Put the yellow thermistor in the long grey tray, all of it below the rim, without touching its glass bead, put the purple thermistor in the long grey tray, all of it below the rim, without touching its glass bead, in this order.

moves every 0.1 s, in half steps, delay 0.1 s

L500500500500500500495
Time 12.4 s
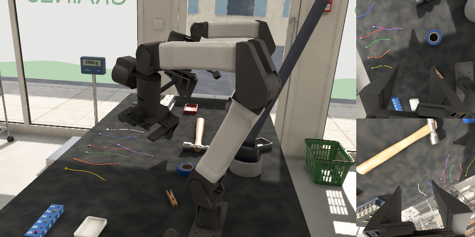C520 R506588555463591484471472408075 L488589469496593537574527439075

L486500503497506508500
L464500510496514522490
L436502516493528538500
L403504522490540557490
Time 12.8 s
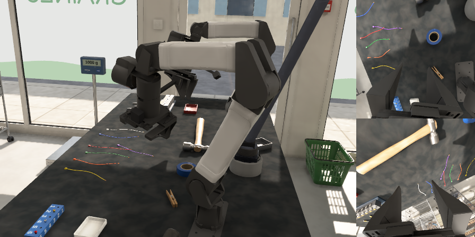C520 R506588555463592484471472408075 L487589469496593536573527437060

L378506530485550574500
L362512534480558583490
L353518534474560588500
L343522533471560590489
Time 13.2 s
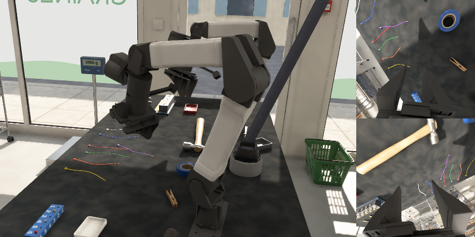C520 R506588555463591484471472408075 L475592472481593532551538423040

L338528531464560591500
L335530530461558593493
L333532531456554593500
L333534531454552592500
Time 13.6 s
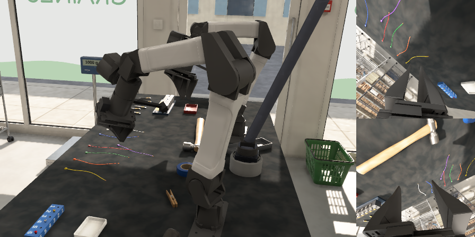C520 R506588555463591484471472408075 L460597475460587528521538410022

L338542527447546589500
L341548525445540585500
L350550525451530571500
L360550526464522553500
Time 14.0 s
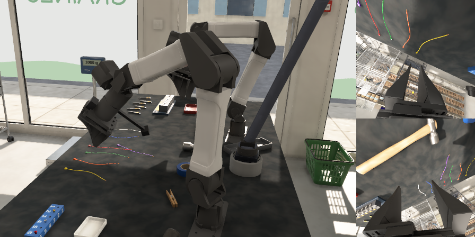C520 R506588555463591484471472408075 L438604479434572522487518403022

L376546522477514534500
L393540520488508520500
L408524519494504514500
L418506516499500512500
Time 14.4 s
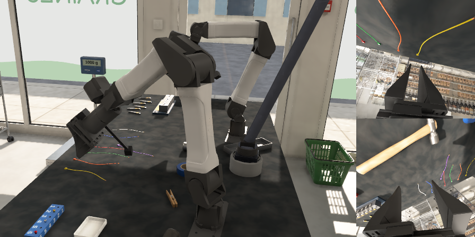C520 R506588555463591484471472408075 L425615481428567518478503403022

L439496514
L458496511
hold
hold
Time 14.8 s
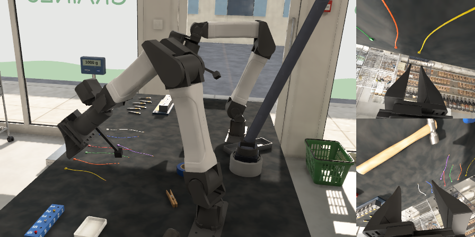C520 R506588555463592484471472408075 L418616483426565518478502402022

hold
L476512501497504499500
L472528499494508497500
L467542497491510491500
L466552495490512489500
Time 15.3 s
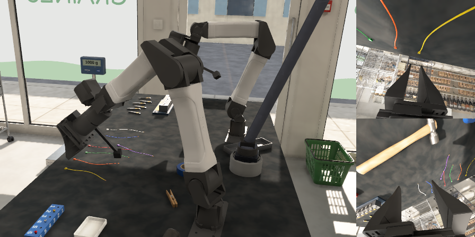C520 R506588555463591484471472408075 L417617483426565518477501403022

L473552496490510489500
L478548498492508489500
L487542500494506489500
L489538501494504489500
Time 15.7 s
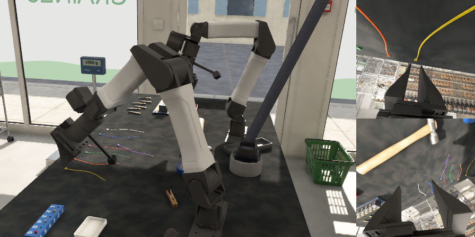C520 R506588555463591484471472408075 L413623482430569517474498403022

L493530499
hold
hold
hold
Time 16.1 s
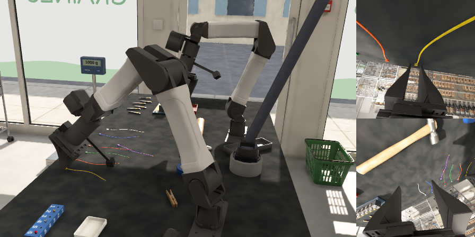C520 R506588555463592484471472408075 L412626483431571517473498404022

L497518495497502495497
hold
L497518495497502495497
L497518495497502495497
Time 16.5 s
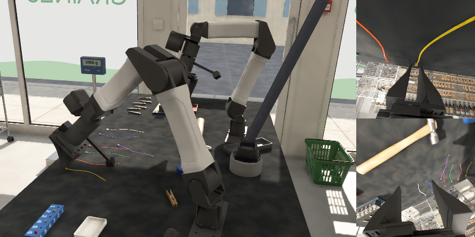C520 R506588555463592484471472408075 L412626483431571518473498404018

hold
L498518492497502495497
hold
L498518492497500495497
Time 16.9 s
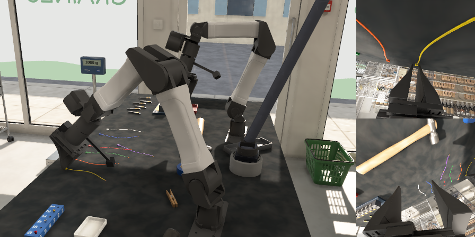C520 R506588555463592484471472408075 L412626483431571518473498404013

hold
L498518492497500495497
hold
L499518494497500495497
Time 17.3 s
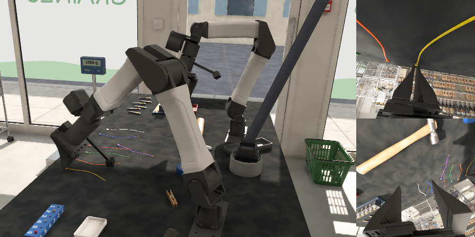C520 R506588555463591484471472408075 L412626483431571518473498404006

hold
hold
L503498492497500499507
L510462493500502504500
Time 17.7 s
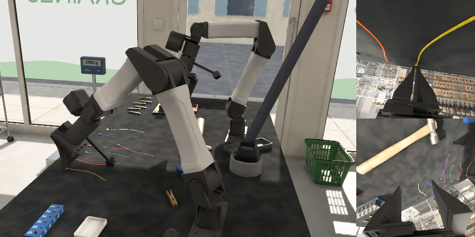C520 R506588555463591484471472408075 L412626483431571518473498404005

L519426492502500512500
L531392495505498518500
L540370499506498520500
L543368504506496520500
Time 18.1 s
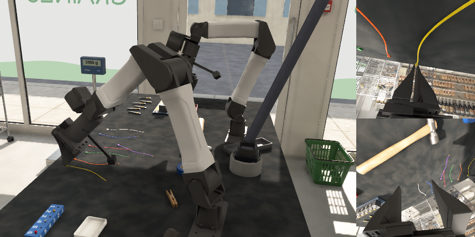C520 R506588555463592484471472408075 L414620482430568519473498404005

L549386511504496516500
L554414508501494506500
L558432503499492503500
L561438500498492501500
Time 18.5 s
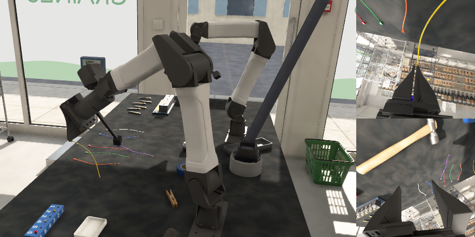C520 R506588555463591484471472408075 L419602486423560522472500404005

L560430502500492504500
L562418506501492506500
L576412512502490508500
L601410524504490507500
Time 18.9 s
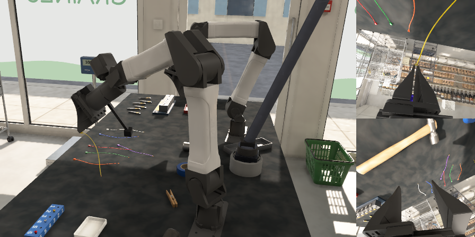C520 R506588555463591484471472408075 L427595487422559521473500404005

L622416535
L637430541505488504500
L630450536
L611468525
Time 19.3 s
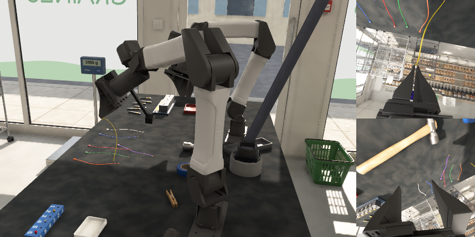C520 R506588555463591484471472408075 L444586495422557524472501404005

L583482511500482500500
L556484500
L531482495
L514482493
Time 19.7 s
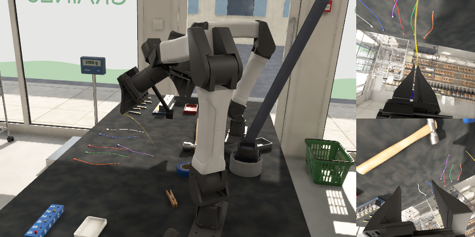C520 R506588555463591484471472408075 L457585500422559521474501403005

hold
hold
hold
hold
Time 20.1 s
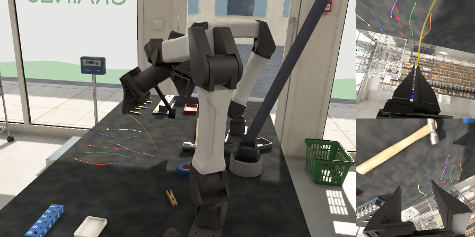C520 R506588555463591484471472408075 L458585499421559518478500402005

hold
L501482502
hold
hold
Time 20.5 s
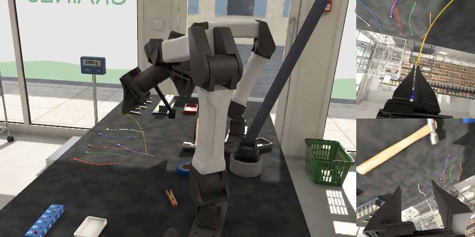C520 R506588555463591484471472408075 L458585499421559518478500402005

hold
hold
hold
hold
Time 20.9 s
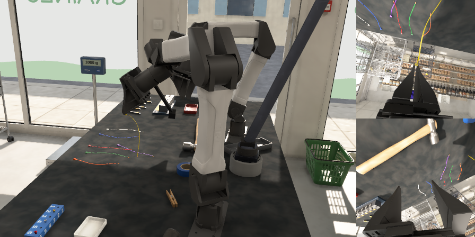C520 R506588555463591484471472408075 L458585499421559518478500402005

hold
hold
hold
hold
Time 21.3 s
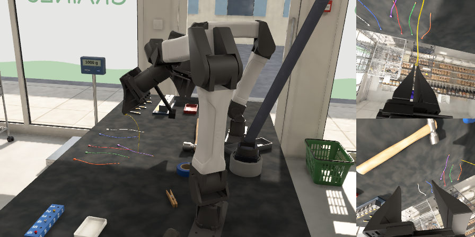C520 R506588555463591484471472408075 L458585499421559518478500402005

hold
hold
hold
hold
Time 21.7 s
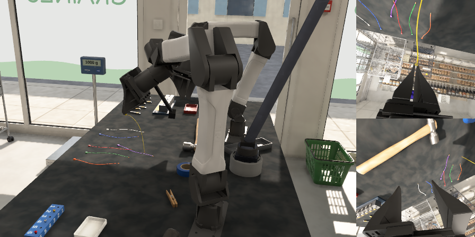C520 R506588555463591484471472408075 L458585499421559518478500402005

hold
hold
hold
hold
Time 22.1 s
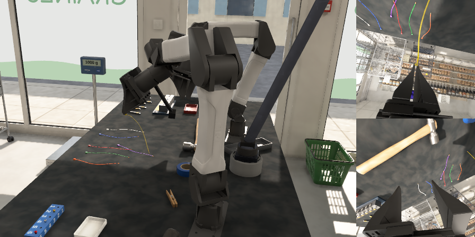C520 R506588555463591484471472408075 L458585499421559518478500402005

hold
hold
hold
hold
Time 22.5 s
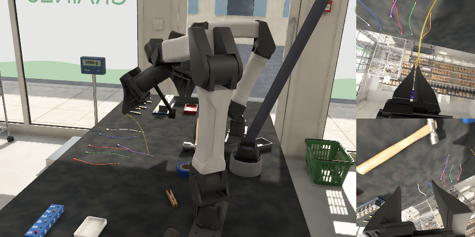C520 R506588555463591484471472408075 L458585499421559518478500402005

hold
hold
hold
hold
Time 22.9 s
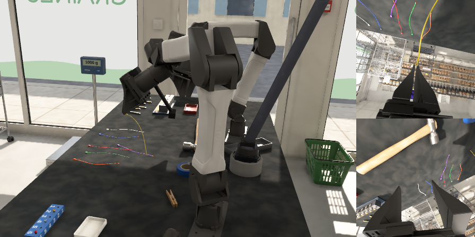C520 R506588555463591484471472408075 L458585499421559518478500402005

hold
hold
hold
hold
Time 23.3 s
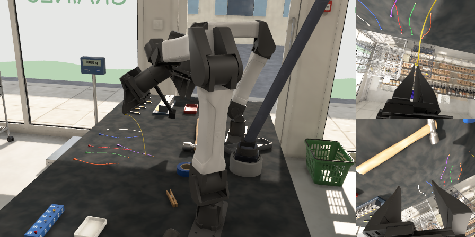C520 R506588555463591484471472408075 L458585499421559518478500402005

hold
hold
hold
hold
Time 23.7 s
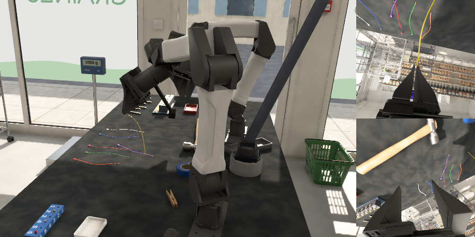C520 R506588555463591484471472408075 L458585499421559518478500402005

L496520502500498496500
L493556504497500490500
L487594505493502483500
L481632508491504478500
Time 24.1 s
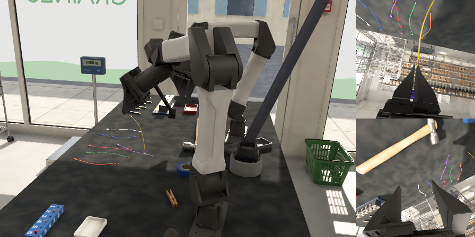C520 R506588555463591484471472408075 L458586499421559518478501402005

L474662507489504474500
L469666510490504476500
L467650515496506480500
L466628522501506484500
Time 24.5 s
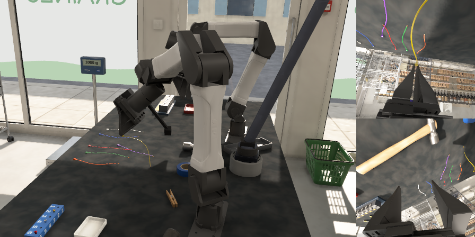C520 R506588555463591484471472408075 L455606498428568512479495402005

L469600523
L475576522505506493500
L482560516506506495500
L487552509504506495500
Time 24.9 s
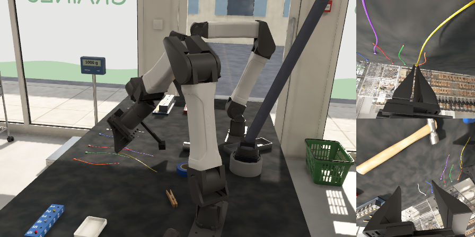C520 R506588555463591484471472408075 L451620499432572512478496403005

L489548506502504495500
L494546501500504496511
L496540500
hold
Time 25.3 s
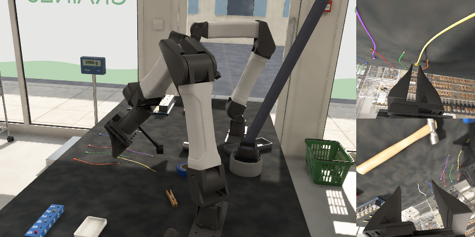C520 R506588555463591484471472408075 L449624501433573514477498403015

hold
hold
hold
hold
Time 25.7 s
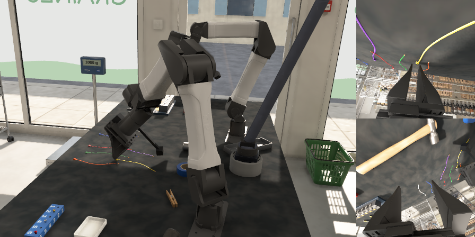C520 R506588555463591484471472408075 L449625501433573515476498403016

hold
hold
hold
hold
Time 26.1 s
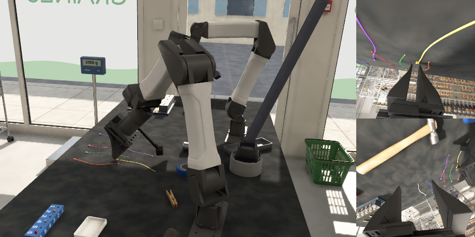C520 R506588555463591484471472408075 L449625501433572515476499403016

hold
hold
hold
R484508483504500503494 L506478490500500504500
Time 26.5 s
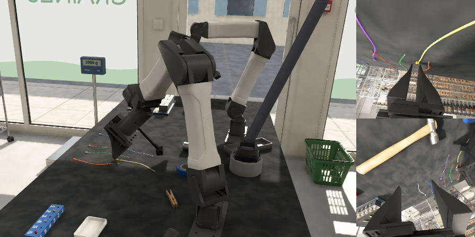C520 R506588555463591484471472408075 L449625501433573515476499403016

R465518464508502507484 L511438487502500512503
R440524437516502517500 L513406477503500519500
R412528415520502526488 L511380460503500523513
R392532406522506534500 L504372435504500525500
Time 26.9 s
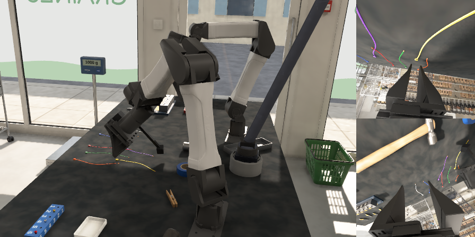C520 R505589550462591485474474407059 L450622501432572516476499403019

R378528401523510540489 L497386400501500520514
R368524400523514544500 L495412365495500516500
R365518397522514547491 L490432340490500512512
R361516395522514550500 L488442330490500507500
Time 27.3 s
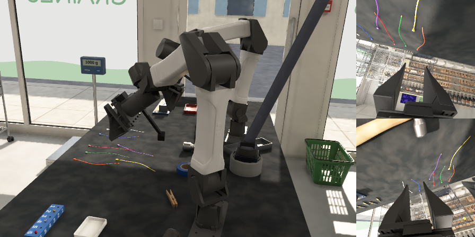C520 R492595534451587494481483403028 L449602491423560520477503403056

R358510389521512552495 L494450334491504505510
R359514387519510553500 L499460343
R365524390521510552500 L503474351489510497505
R373536395519508549500 L509492371
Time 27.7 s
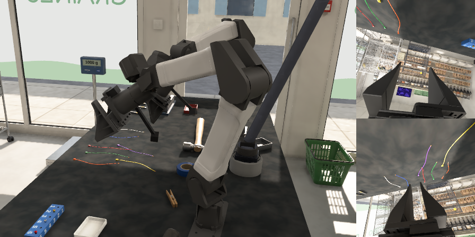C520 R477601519438578504483491402022 L445591467418555516482502402073

R381542402518508543500 L514508398
R392546415 L517520430490514489500
R402542425505506522500 L518524457
R415538436500506513500 L517524477
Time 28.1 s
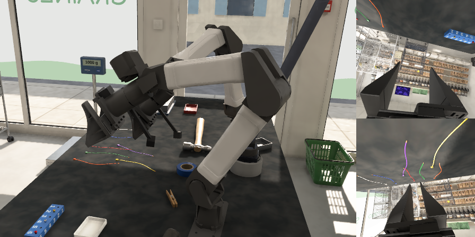C520 R464610506428569511483498401022 L444588451418555515482500402073

R429534447497504508500
R445530459497504504500
R459524470
R472518481
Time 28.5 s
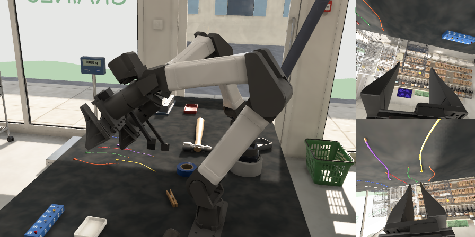C520 R455616499427567512482498402022 L445589450419556517479499402073

R482510487 L511514492
hold
hold
R484514490494510501500
R480524488490518498500
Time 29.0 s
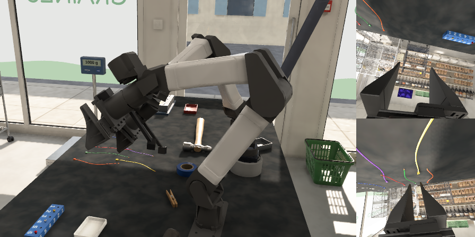C520 R454617498427567512482498402022 L445589450419556518478499402073

R478532484487522498500
R480538488488524495500
R486544496492520493500
R489546501495514491500
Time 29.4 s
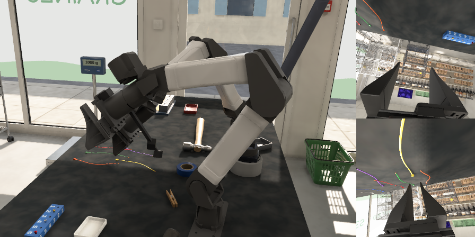C520 R451619495428568513476492403022 L445589450419556518478499402073

R490546503497510490500
R491542505499508489500
R491536505
R495526503498504492500
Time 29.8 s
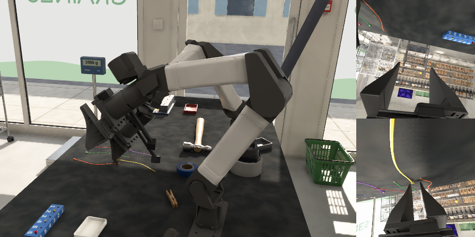C520 R450624495430570515472492405022 L445589450419557518478499402073

hold
hold
R497502506497500499497
R497490511497500504500
R494486510496500505497
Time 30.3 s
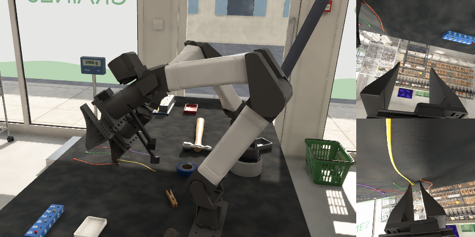C520 R450624495431570515471492405020 L445589450419557518478499402073

hold
R496488509496500505497
hold
R495490507496500502497
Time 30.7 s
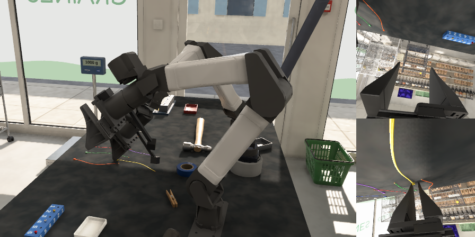C520 R450624496430570515471491405014 L445589450419557518478499402073

hold
R494490505496498502497
hold
R496490505496498502497
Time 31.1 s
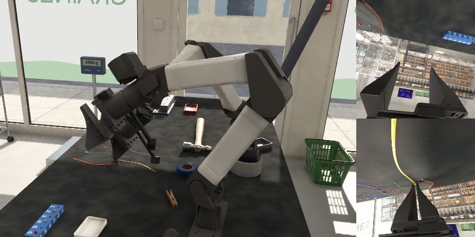C520 R450624496430570515471491405006 L445589450419557518478499402073

hold
hold
R498484501496498502507
R503460496498502505500
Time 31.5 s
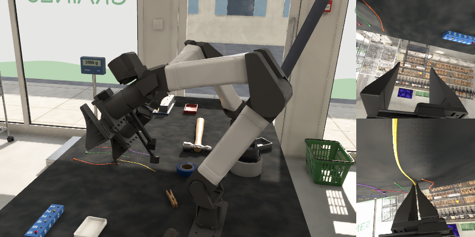C520 R449624496430569515471491405005 L445589450419557518478499402073

R507432492501502511500
R517402493505502513500
R526370502507502517500
R536340504507498521500
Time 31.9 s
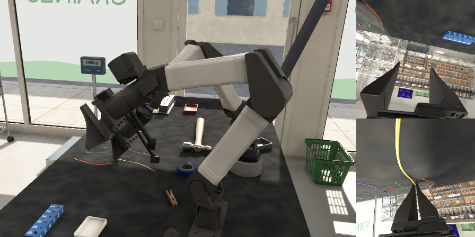C520 R450623496430569516471492405005 L445589450419557518478499402073

R546322510505494522500
R562318519506492524500
R582332531507490521500
R611366543506482515500
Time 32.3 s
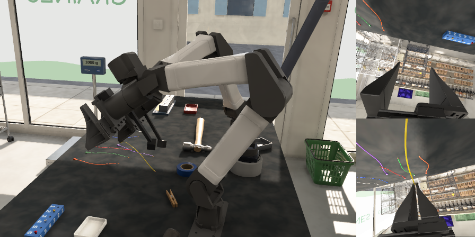C520 R455604495424563514474490404005 L445589450419557518478499402073

R635404551504474507500
R650440557503470501500
R653462559499466498500
R658478555498464496500
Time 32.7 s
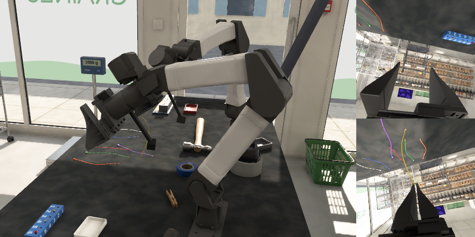C520 R470585500418557507483487402005 L445589450419557518478499402073

R662492550497460495500
R660500542497460495500
R656506535497460495500
R652512531501460493500
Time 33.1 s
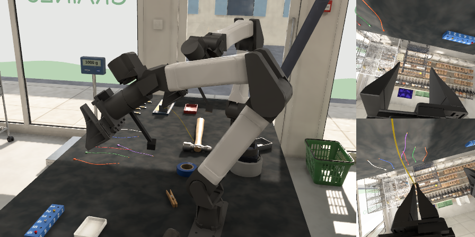C520 R492580507417555492498483402005 L445589450419557518478499402073

R647518527505458493500
R647524527510458493500
R645530527511456494500
R641534532513458495500
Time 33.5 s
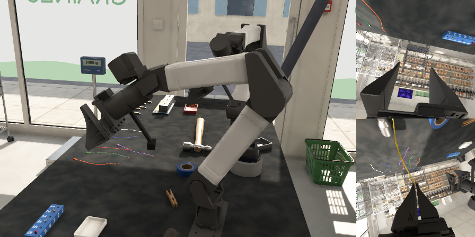C520 R513579509421555474518480404005 L445589450419557518478499402073

R631536539515460499500
R617536542518464504500
R604538543521466509500
R593544544524468515500
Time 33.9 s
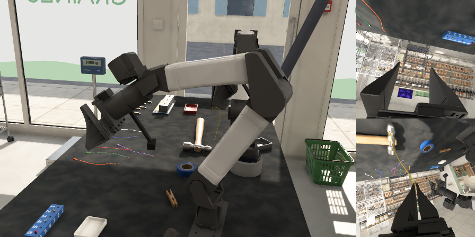C520 R532581509430557457539480410005 L445589450419557518478499402073

R582544545523470517500
R565538543521476518500
R548530540516482518500
R528522533513490516500
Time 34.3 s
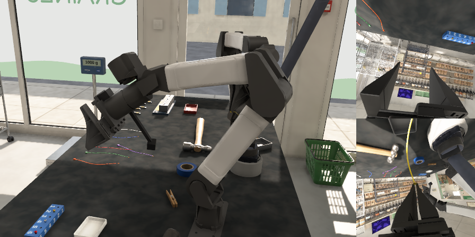C520 R551587512441560446561490422005 L445589450419557518478499402073

R511516526507496514500
R500512521
R492508515503502510500
hold
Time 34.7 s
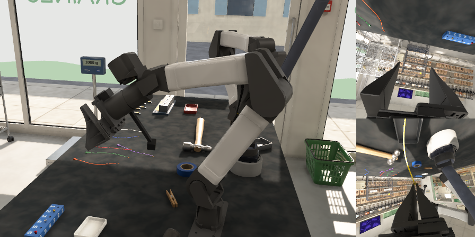C520 R557589515442560444567496426005 L445589450419557518478499402073

R489506508
hold
hold
hold
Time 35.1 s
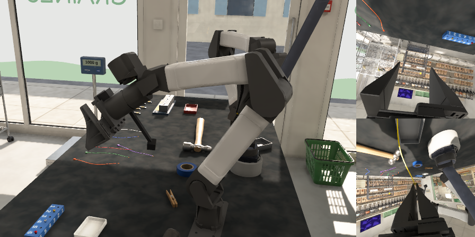C520 R557589516442559445567496426005 L445589450419557518478499402073

hold
hold
hold
hold
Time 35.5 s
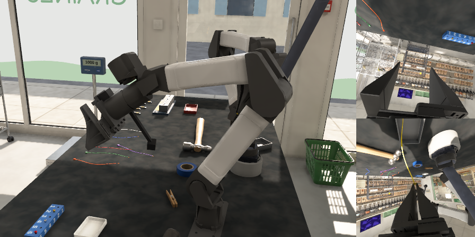C520 R557589516442559445567496426005 L445589450420557518478499402073

hold
hold
hold
hold
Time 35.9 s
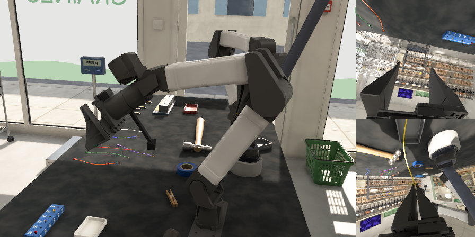C520 R557589516442559445567496426005 L445589450420557518478499402073

hold
hold
hold
hold
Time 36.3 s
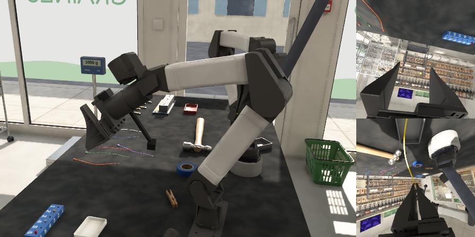C520 R557589516442559445567496426005 L445589450420557518478499402073

hold
hold
hold
hold
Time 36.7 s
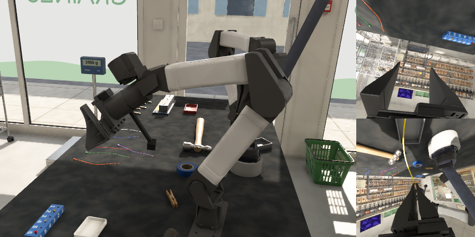C520 R557589516442559445567496426005 L445589450420557518478499402073

hold
hold
hold
hold
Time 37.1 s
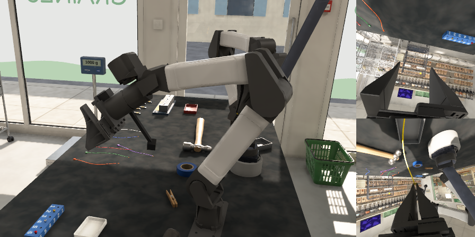C520 R557589516442559445567496426005 L445589450420557518478499402073

hold
hold
hold
R507506505497500495500
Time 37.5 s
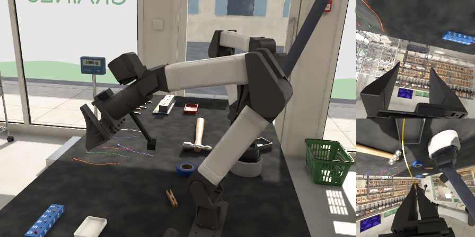C520 R557589516442559445567496426005 L445589450420557518478499402073

R525506505493496483500
R540508504489494474500
R552512504487492466500
R544526502494492467500
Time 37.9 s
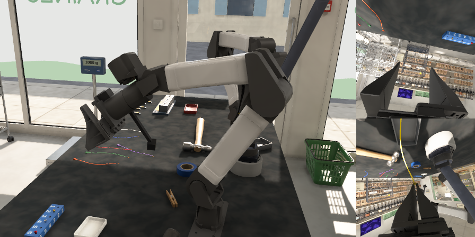C520 R559589515446560441568490427005 L445589450420557518478499402073

R531546499501494472500
R514568493508496480500
R501586488512498489500
R487600484515498494500
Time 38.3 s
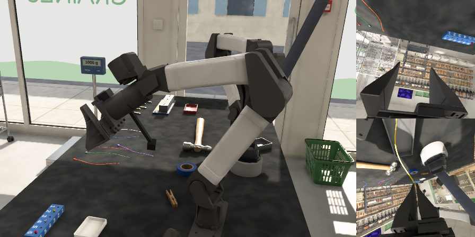C520 R562594516452564440567483428005 L445589450420557518478499402073

R483608480516498496500
R484602479514496497500
R488590477512494496500
R497568477507492496500
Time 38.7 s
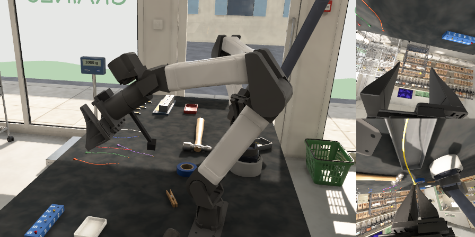C520 R557609516450570448565490424005 L445589450420557518478499402073

R500550479
R504530482501494497500
R506518486
hold
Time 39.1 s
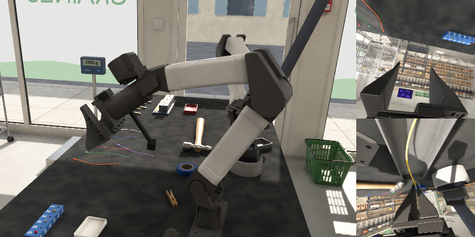C520 R556615514451571449566492425005 L445589450420557518478499402073

hold
hold
hold
hold
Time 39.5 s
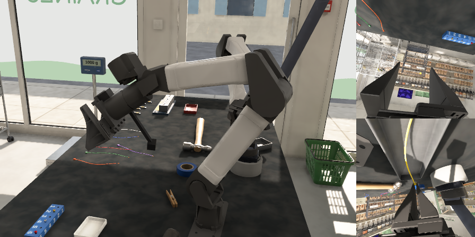C520 R557615513452571448566491425005 L445589450420557518478499402073

R499524498505498497500
R496536497507496496500
R495546498509496495500
R495548498
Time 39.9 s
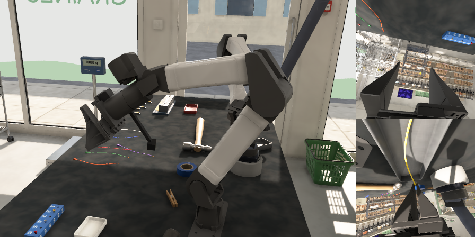C520 R556617513452571449566491425005 L445589450420557518478499402073

R498542496506494495500
R501536493503494494510
R503528492502496495508
hold
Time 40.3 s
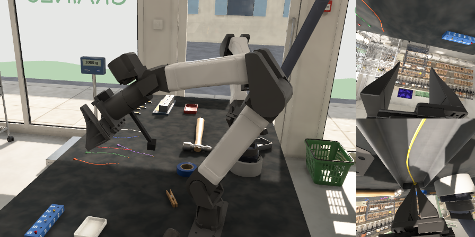C520 R555622513453574452566493425014 L445589450420557518478499402073

hold
hold
hold
R501510502
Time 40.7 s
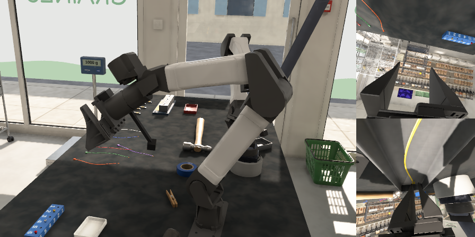C520 R555623512454574451566492426013 L445589450420557518478499402073

hold
hold
hold
hold
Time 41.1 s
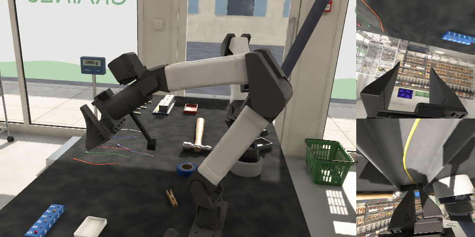C520 R555623512454574451567492426013 L445589450420557518478499402073

hold
hold
R499470498494500501500
R498432496488502502500
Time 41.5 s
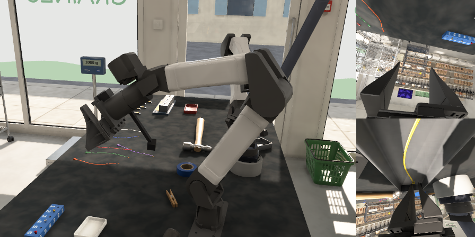C520 R555623512454574451567492426013 L445589450420557518478499402073

R497398499483502507500
R489374501481506508503
R469378505482516509500
R441402517488530511503
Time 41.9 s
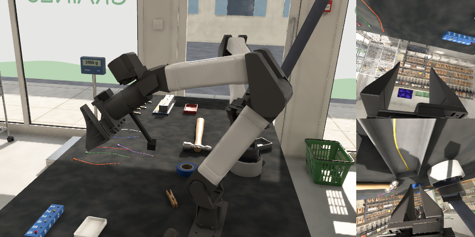C520 R556613510454570445567486427016 L445589450420557518478499402073

R413422519490542512500
R395432515488550511503
R381436506482554509500
R374438501481552508500
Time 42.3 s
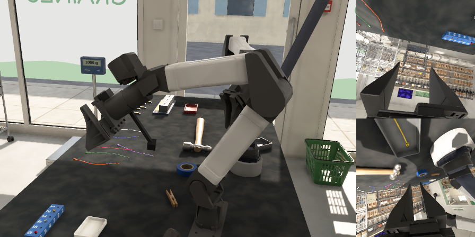C520 R546600512442564449553483417022 L445589450420557518478499402073

R365448496485550510500
R359458493492548511500
R353464487495546512500
R348472485495544512500
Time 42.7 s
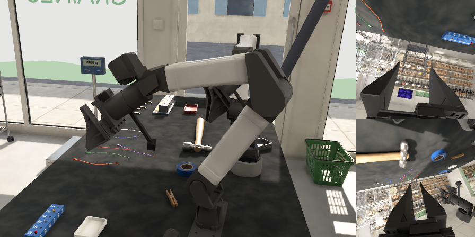C520 R526596515427560467527482406022 L445589450420557517478499402073

R340476484496544514500
R335482487493544513500
R335486492494546510500
R337492500495548507500
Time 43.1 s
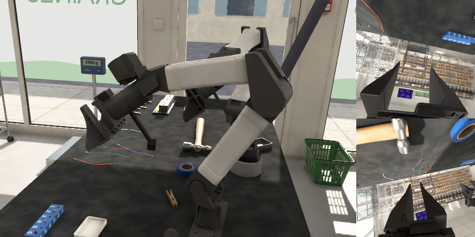C520 R505596517420559488504486401022 L445589450420557517478499402073

R337500504496550505500
R338510510499552503500
R339520517501556502500
R345528523502558499500
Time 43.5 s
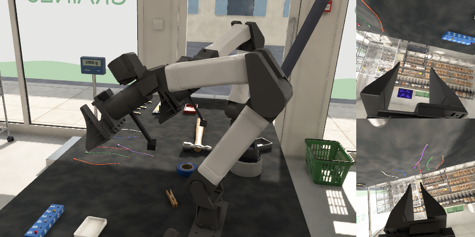C520 R483599518421560508482488402022 L445589450420557517478499402073

R357532525502556499500
R372534527502550499500
R391540530503538496500
R408548531502524495500
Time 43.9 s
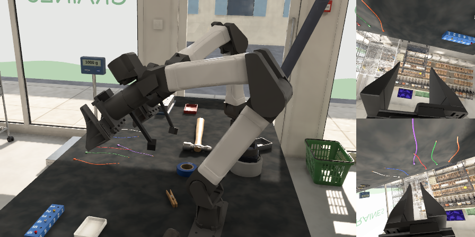C520 R462604520425561525460488409022 L445589450420557517478499402073

R420552528501514493500
R431550523
R440542511497502495500
R452530498
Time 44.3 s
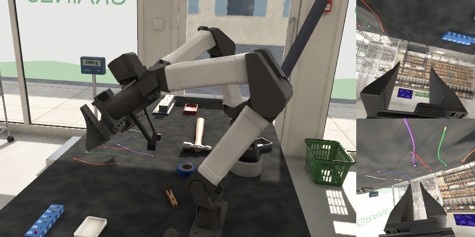C520 R453610524429563533451491413022 L445589450420557517478499402073

R461516491
R471506488
hold
hold
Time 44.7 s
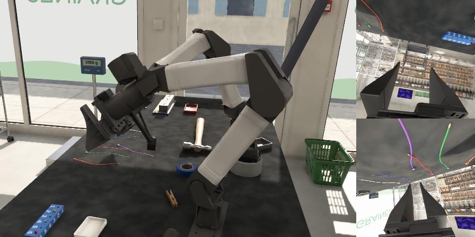C520 R449614525431564533451491413022 L445589450420557517478499402073

R479514495496496497500
R477528499495496496500
R472540499496496493500
R473550501495496491500
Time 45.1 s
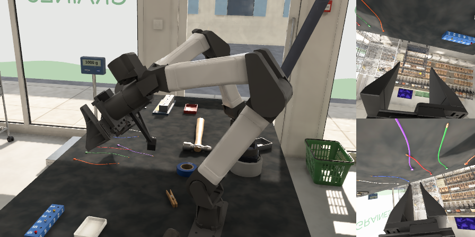C520 R448614525431565532452491413022 L445589450420557517478499402073

R474550498495496491500
R477546494494496492500
R477538492495496494500
R479530491493496495500
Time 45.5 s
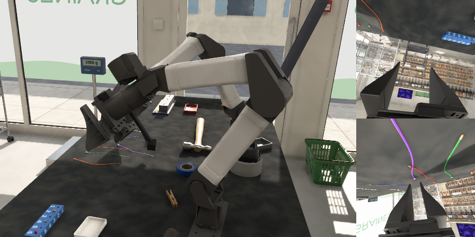C520 R447621526434568531452493413022 L445589450420557517478499402073

R480522492
hold
R484508495496498500500
hold
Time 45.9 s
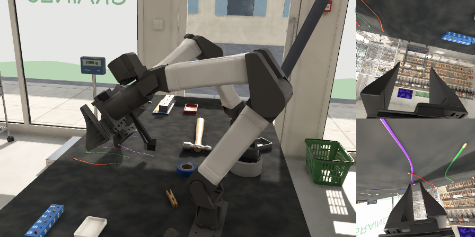C520 R446625526436571530452493413022 L445589450420557517478499402073

R484506495496498502497
hold
R484506495498498501497
hold
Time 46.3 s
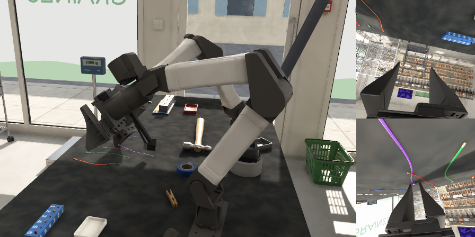C520 R446624526436571529452492413017 L445589450420557517478499402073

R486506496498498501497
hold
R486506496498498501497
hold
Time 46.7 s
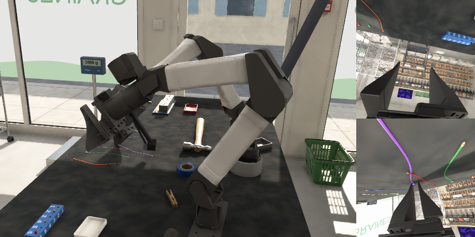C520 R446624526435571529452492413011 L445589450420557517478499402073

R486506496497498499497
hold
R486506496497498499497
hold
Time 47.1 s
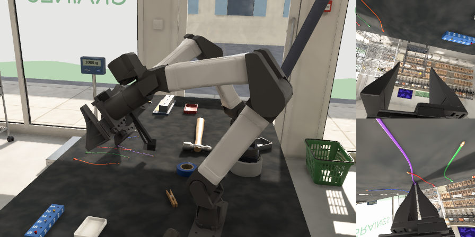C520 R446624526435571529452492413005 L445589450420557517478499402073

R490502498500500500500
R500478509503500505507
R512448519506500511500
R525424525508500511500
R538398530512498514500
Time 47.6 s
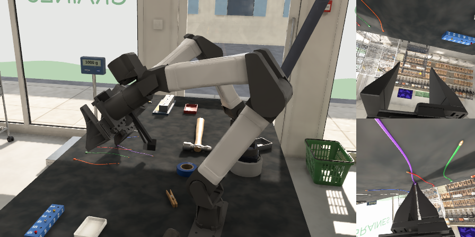C520 R446624525435570529452492413005 L445589450420557517478499402073

R535358524510496519500
R534332518509494522500
R548326509510490519500
R564332502513486516500
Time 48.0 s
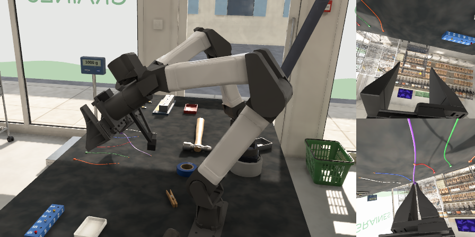C520 R449612528431566530453490412005 L445589450420557517478499402073

R586354500515482510500
R601378499513476507500
R606410496511474503500
R608444495507470501500
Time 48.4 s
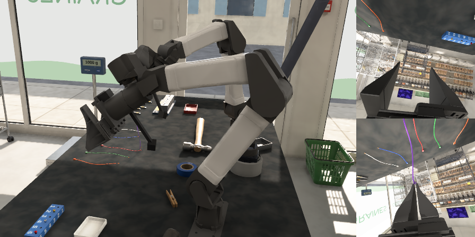C520 R456590526423559526460488409005 L445589450420557517478499402073

R603476493508470494500
R600496488506468490500
R613500474502460490500
R636500462496452493500
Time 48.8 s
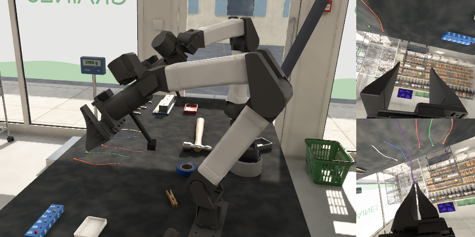C520 R470578524418555516473487405005 L445589450420557517478499402073

R656498457495444496500
R665494456492440497500
R658496462493442495500
R653504469494444492500
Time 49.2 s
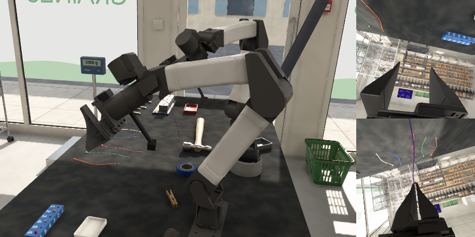C520 R488576518417555495494483402005 L445589450420557517478499402073

R648512476497448490500
R647520484499450489500
R647526493501450488500
R648530501501450488500
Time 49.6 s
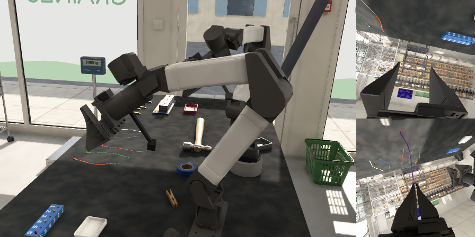C520 R509574512421553471519477405005 L445589450420557517478499402073

R645532510498452488500
R643534515498452488500
R632534519502456490500
R622534522507458492500
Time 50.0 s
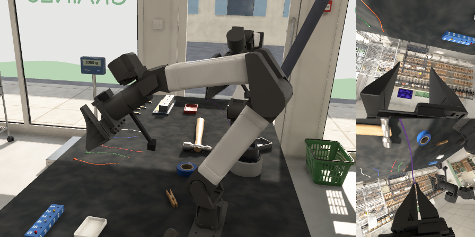C520 R529574510432553449542472414005 L445589450420557517478499402073

R611534523511462494500
R603534527512466498500
R595534534512468501500
R587534536509470504500
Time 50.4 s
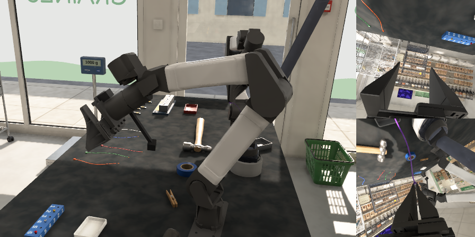C520 R549577510450556434562469428005 L445590450420557517478499402073

R573532536507474505500
R555530532505482506500
R535524527505490506500
R519520519504498507500
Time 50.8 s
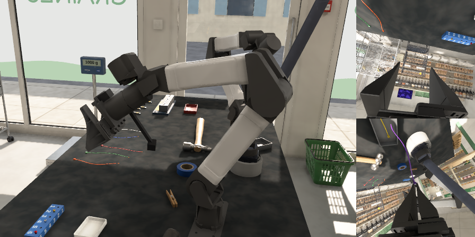C520 R563579513464558427575471440005 L445590450420557517478499402073

R505518513504502507500
hold
hold
hold
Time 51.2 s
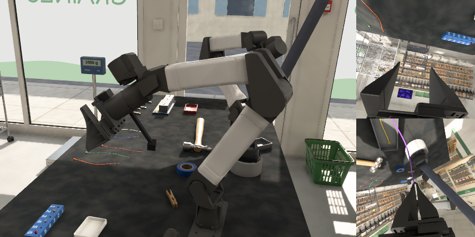C520 R568581515468559426578472444005 L445590450420557517478499402073

hold
hold
hold
hold
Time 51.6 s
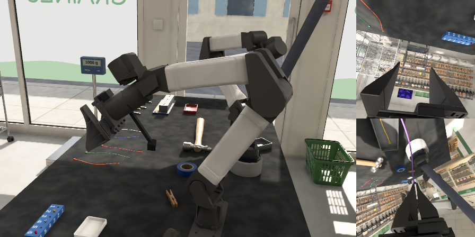C520 R568581515467559426578472444005 L445590450420557517478499402073

hold
hold
hold
hold
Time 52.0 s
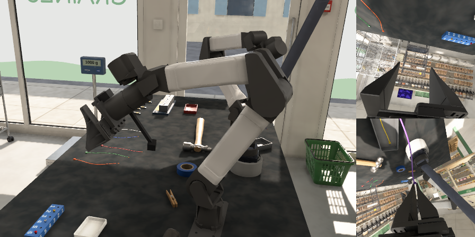C520 R568581515467559426578472444005 L445590450420557517478499402073

hold
hold
hold
hold
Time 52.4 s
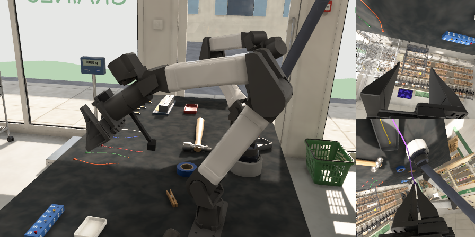C520 R568581515467559426578472444005 L445590450420557517478499402073

hold
hold
hold
hold
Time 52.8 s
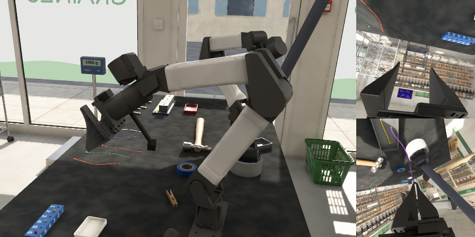C520 R568581515467559426578472444005 L445590450420557517478499402073

hold
hold
hold
hold
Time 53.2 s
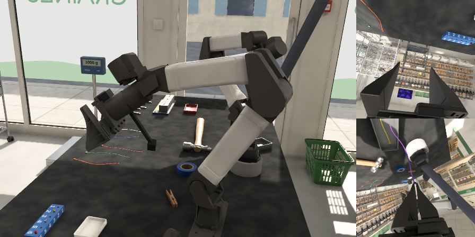C520 R568581515467559426578472444005 L445590450420557517478499402073

hold
hold
hold
hold
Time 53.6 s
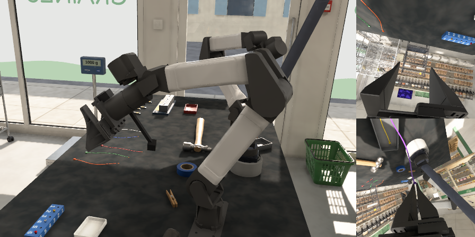C520 R568581515467559426578472444005 L445590450420557517478499402073

hold
hold
hold
hold
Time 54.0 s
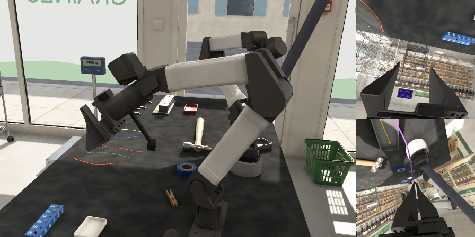C520 R568581515467559426578472444005 L445590449420557517478499402073

hold
R492526511507504501500
R490542516512506496500
R488558520516508492500
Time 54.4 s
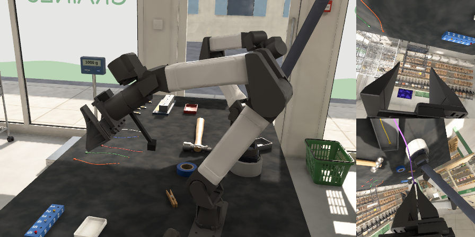C520 R568581515467559426578472444005 L445590449420557517478499402073

R488566520517510489500
R478564514519514492500
R470560502519518497500
R459552490519524501500
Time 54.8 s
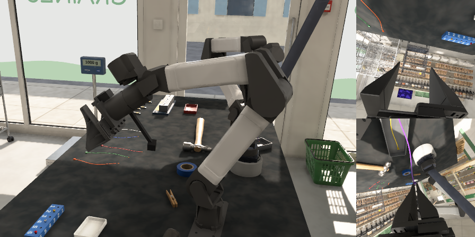C520 R565588518464564432574475438005 L445590449420557517478499402073

R452550482517526507500
R455560479518526509500
R460574480518524509500
R467588485515522508500
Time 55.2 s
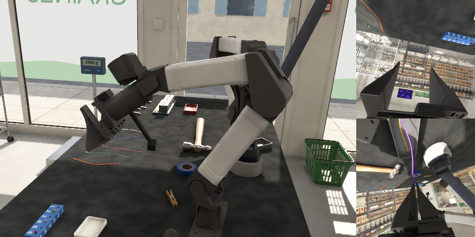C520 R558595517454568443564482426005 L445590449420557517478499402073

R475596491513522507500
R486592496510518506500
R494580497505518504500
R497562495499516503500
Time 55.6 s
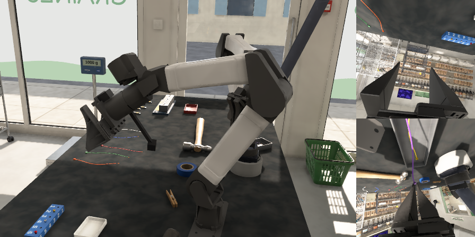C520 R554608517447572456558493419005 L445590449420557517478499402073

R500544491495514503500
R500528491
hold
hold
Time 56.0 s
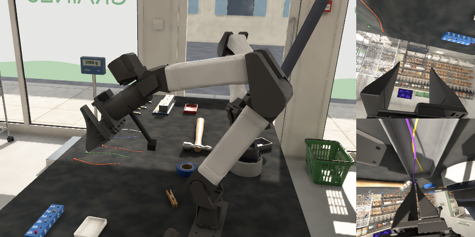C520 R554616518444573462553496416005 L445590449420557517478499402073

R496504493495504503500
R497504495
hold
hold
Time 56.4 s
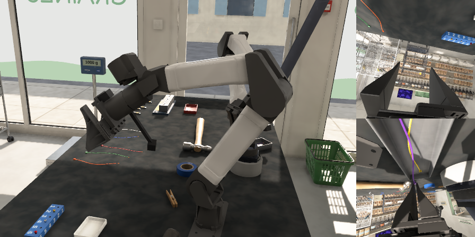C520 R554616517444573461552495415005 L445590449420557517478499402073

R498516492497500499500
R500528487497498495500
R498538488500498491500
R500546491503496489500
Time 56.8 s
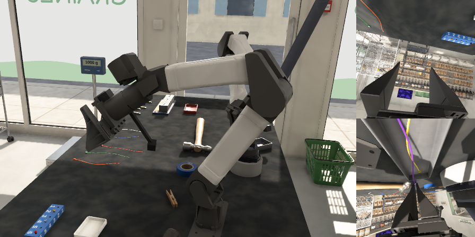C520 R554617517444573461552494415005 L445590449420557517478499402073

R503542492
R505538493504494491510
R506528495503494492508
R504520495502496495500
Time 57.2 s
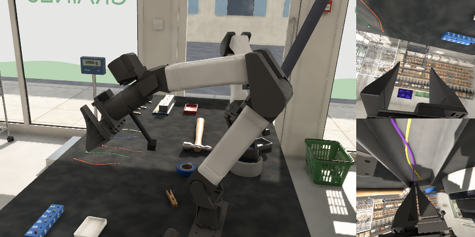C520 R553621516445574461551494414005 L445590449420557517478499402073

R505514497
hold
hold
hold
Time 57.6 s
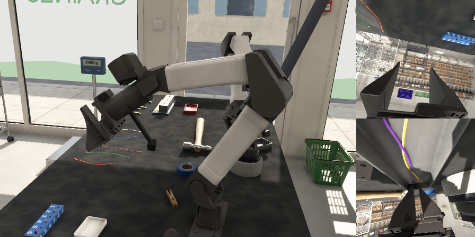C520 R553623515447575461552492415013 L445590449420557517478499402073

hold
hold
hold
hold
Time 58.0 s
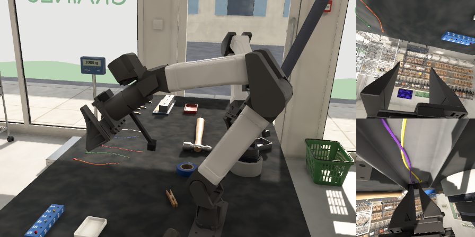C520 R554623515447575460552492415013 L445590449420557517478499402073

hold
R504470498496500500500
R505432493488502504500
R505400493485502506500
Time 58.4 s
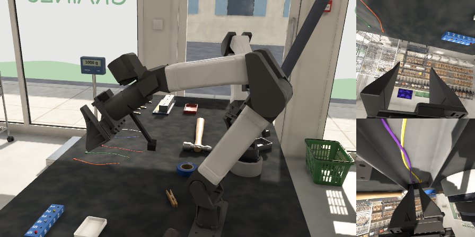C520 R553623515447575461552492415013 L445590449420557517478499402073

R501374493481504508515
R473372505481514512500
R439386525486526516523
R406398540487536518500
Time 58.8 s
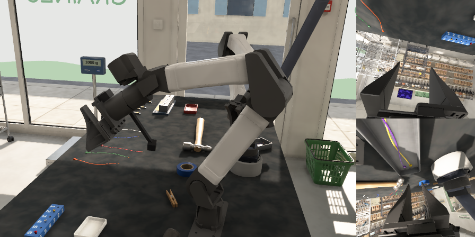C520 R555609512447571453553484416028 L445590449420557517478499402073

R386404544485544519517
R373408542482544518500
R379414536482540518508
R396428530486532516500
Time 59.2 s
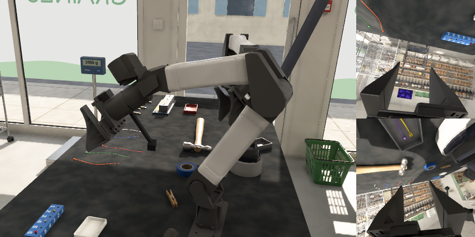C520 R542596517435564459536479409065 L445590449420557517478499402073

R421440517487520514503
R449454502489510508500
R469462492489502506500
R484470486
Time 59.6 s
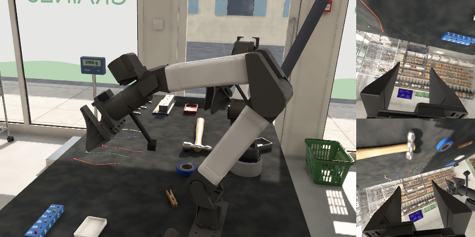C520 R528589523423557470520477405075 L445590449420557517478499402073

hold
hold
hold
hold
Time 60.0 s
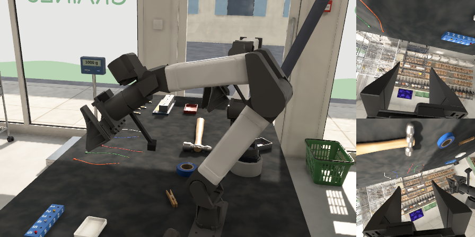C520 R526588523423556470520477405075 L445590449420557517478499402073

hold
hold
hold
hold
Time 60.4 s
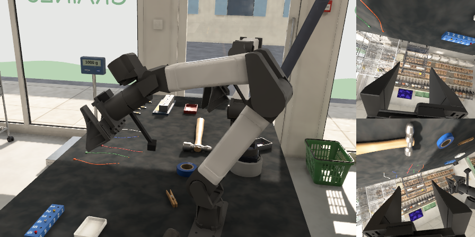C520 R526588523423556469521477405075 L445590449420557517478499402073

hold
hold
hold
hold
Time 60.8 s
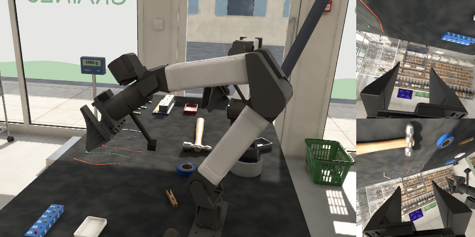C520 R526588523423556469521477405075 L445590449420557517478499402073

done
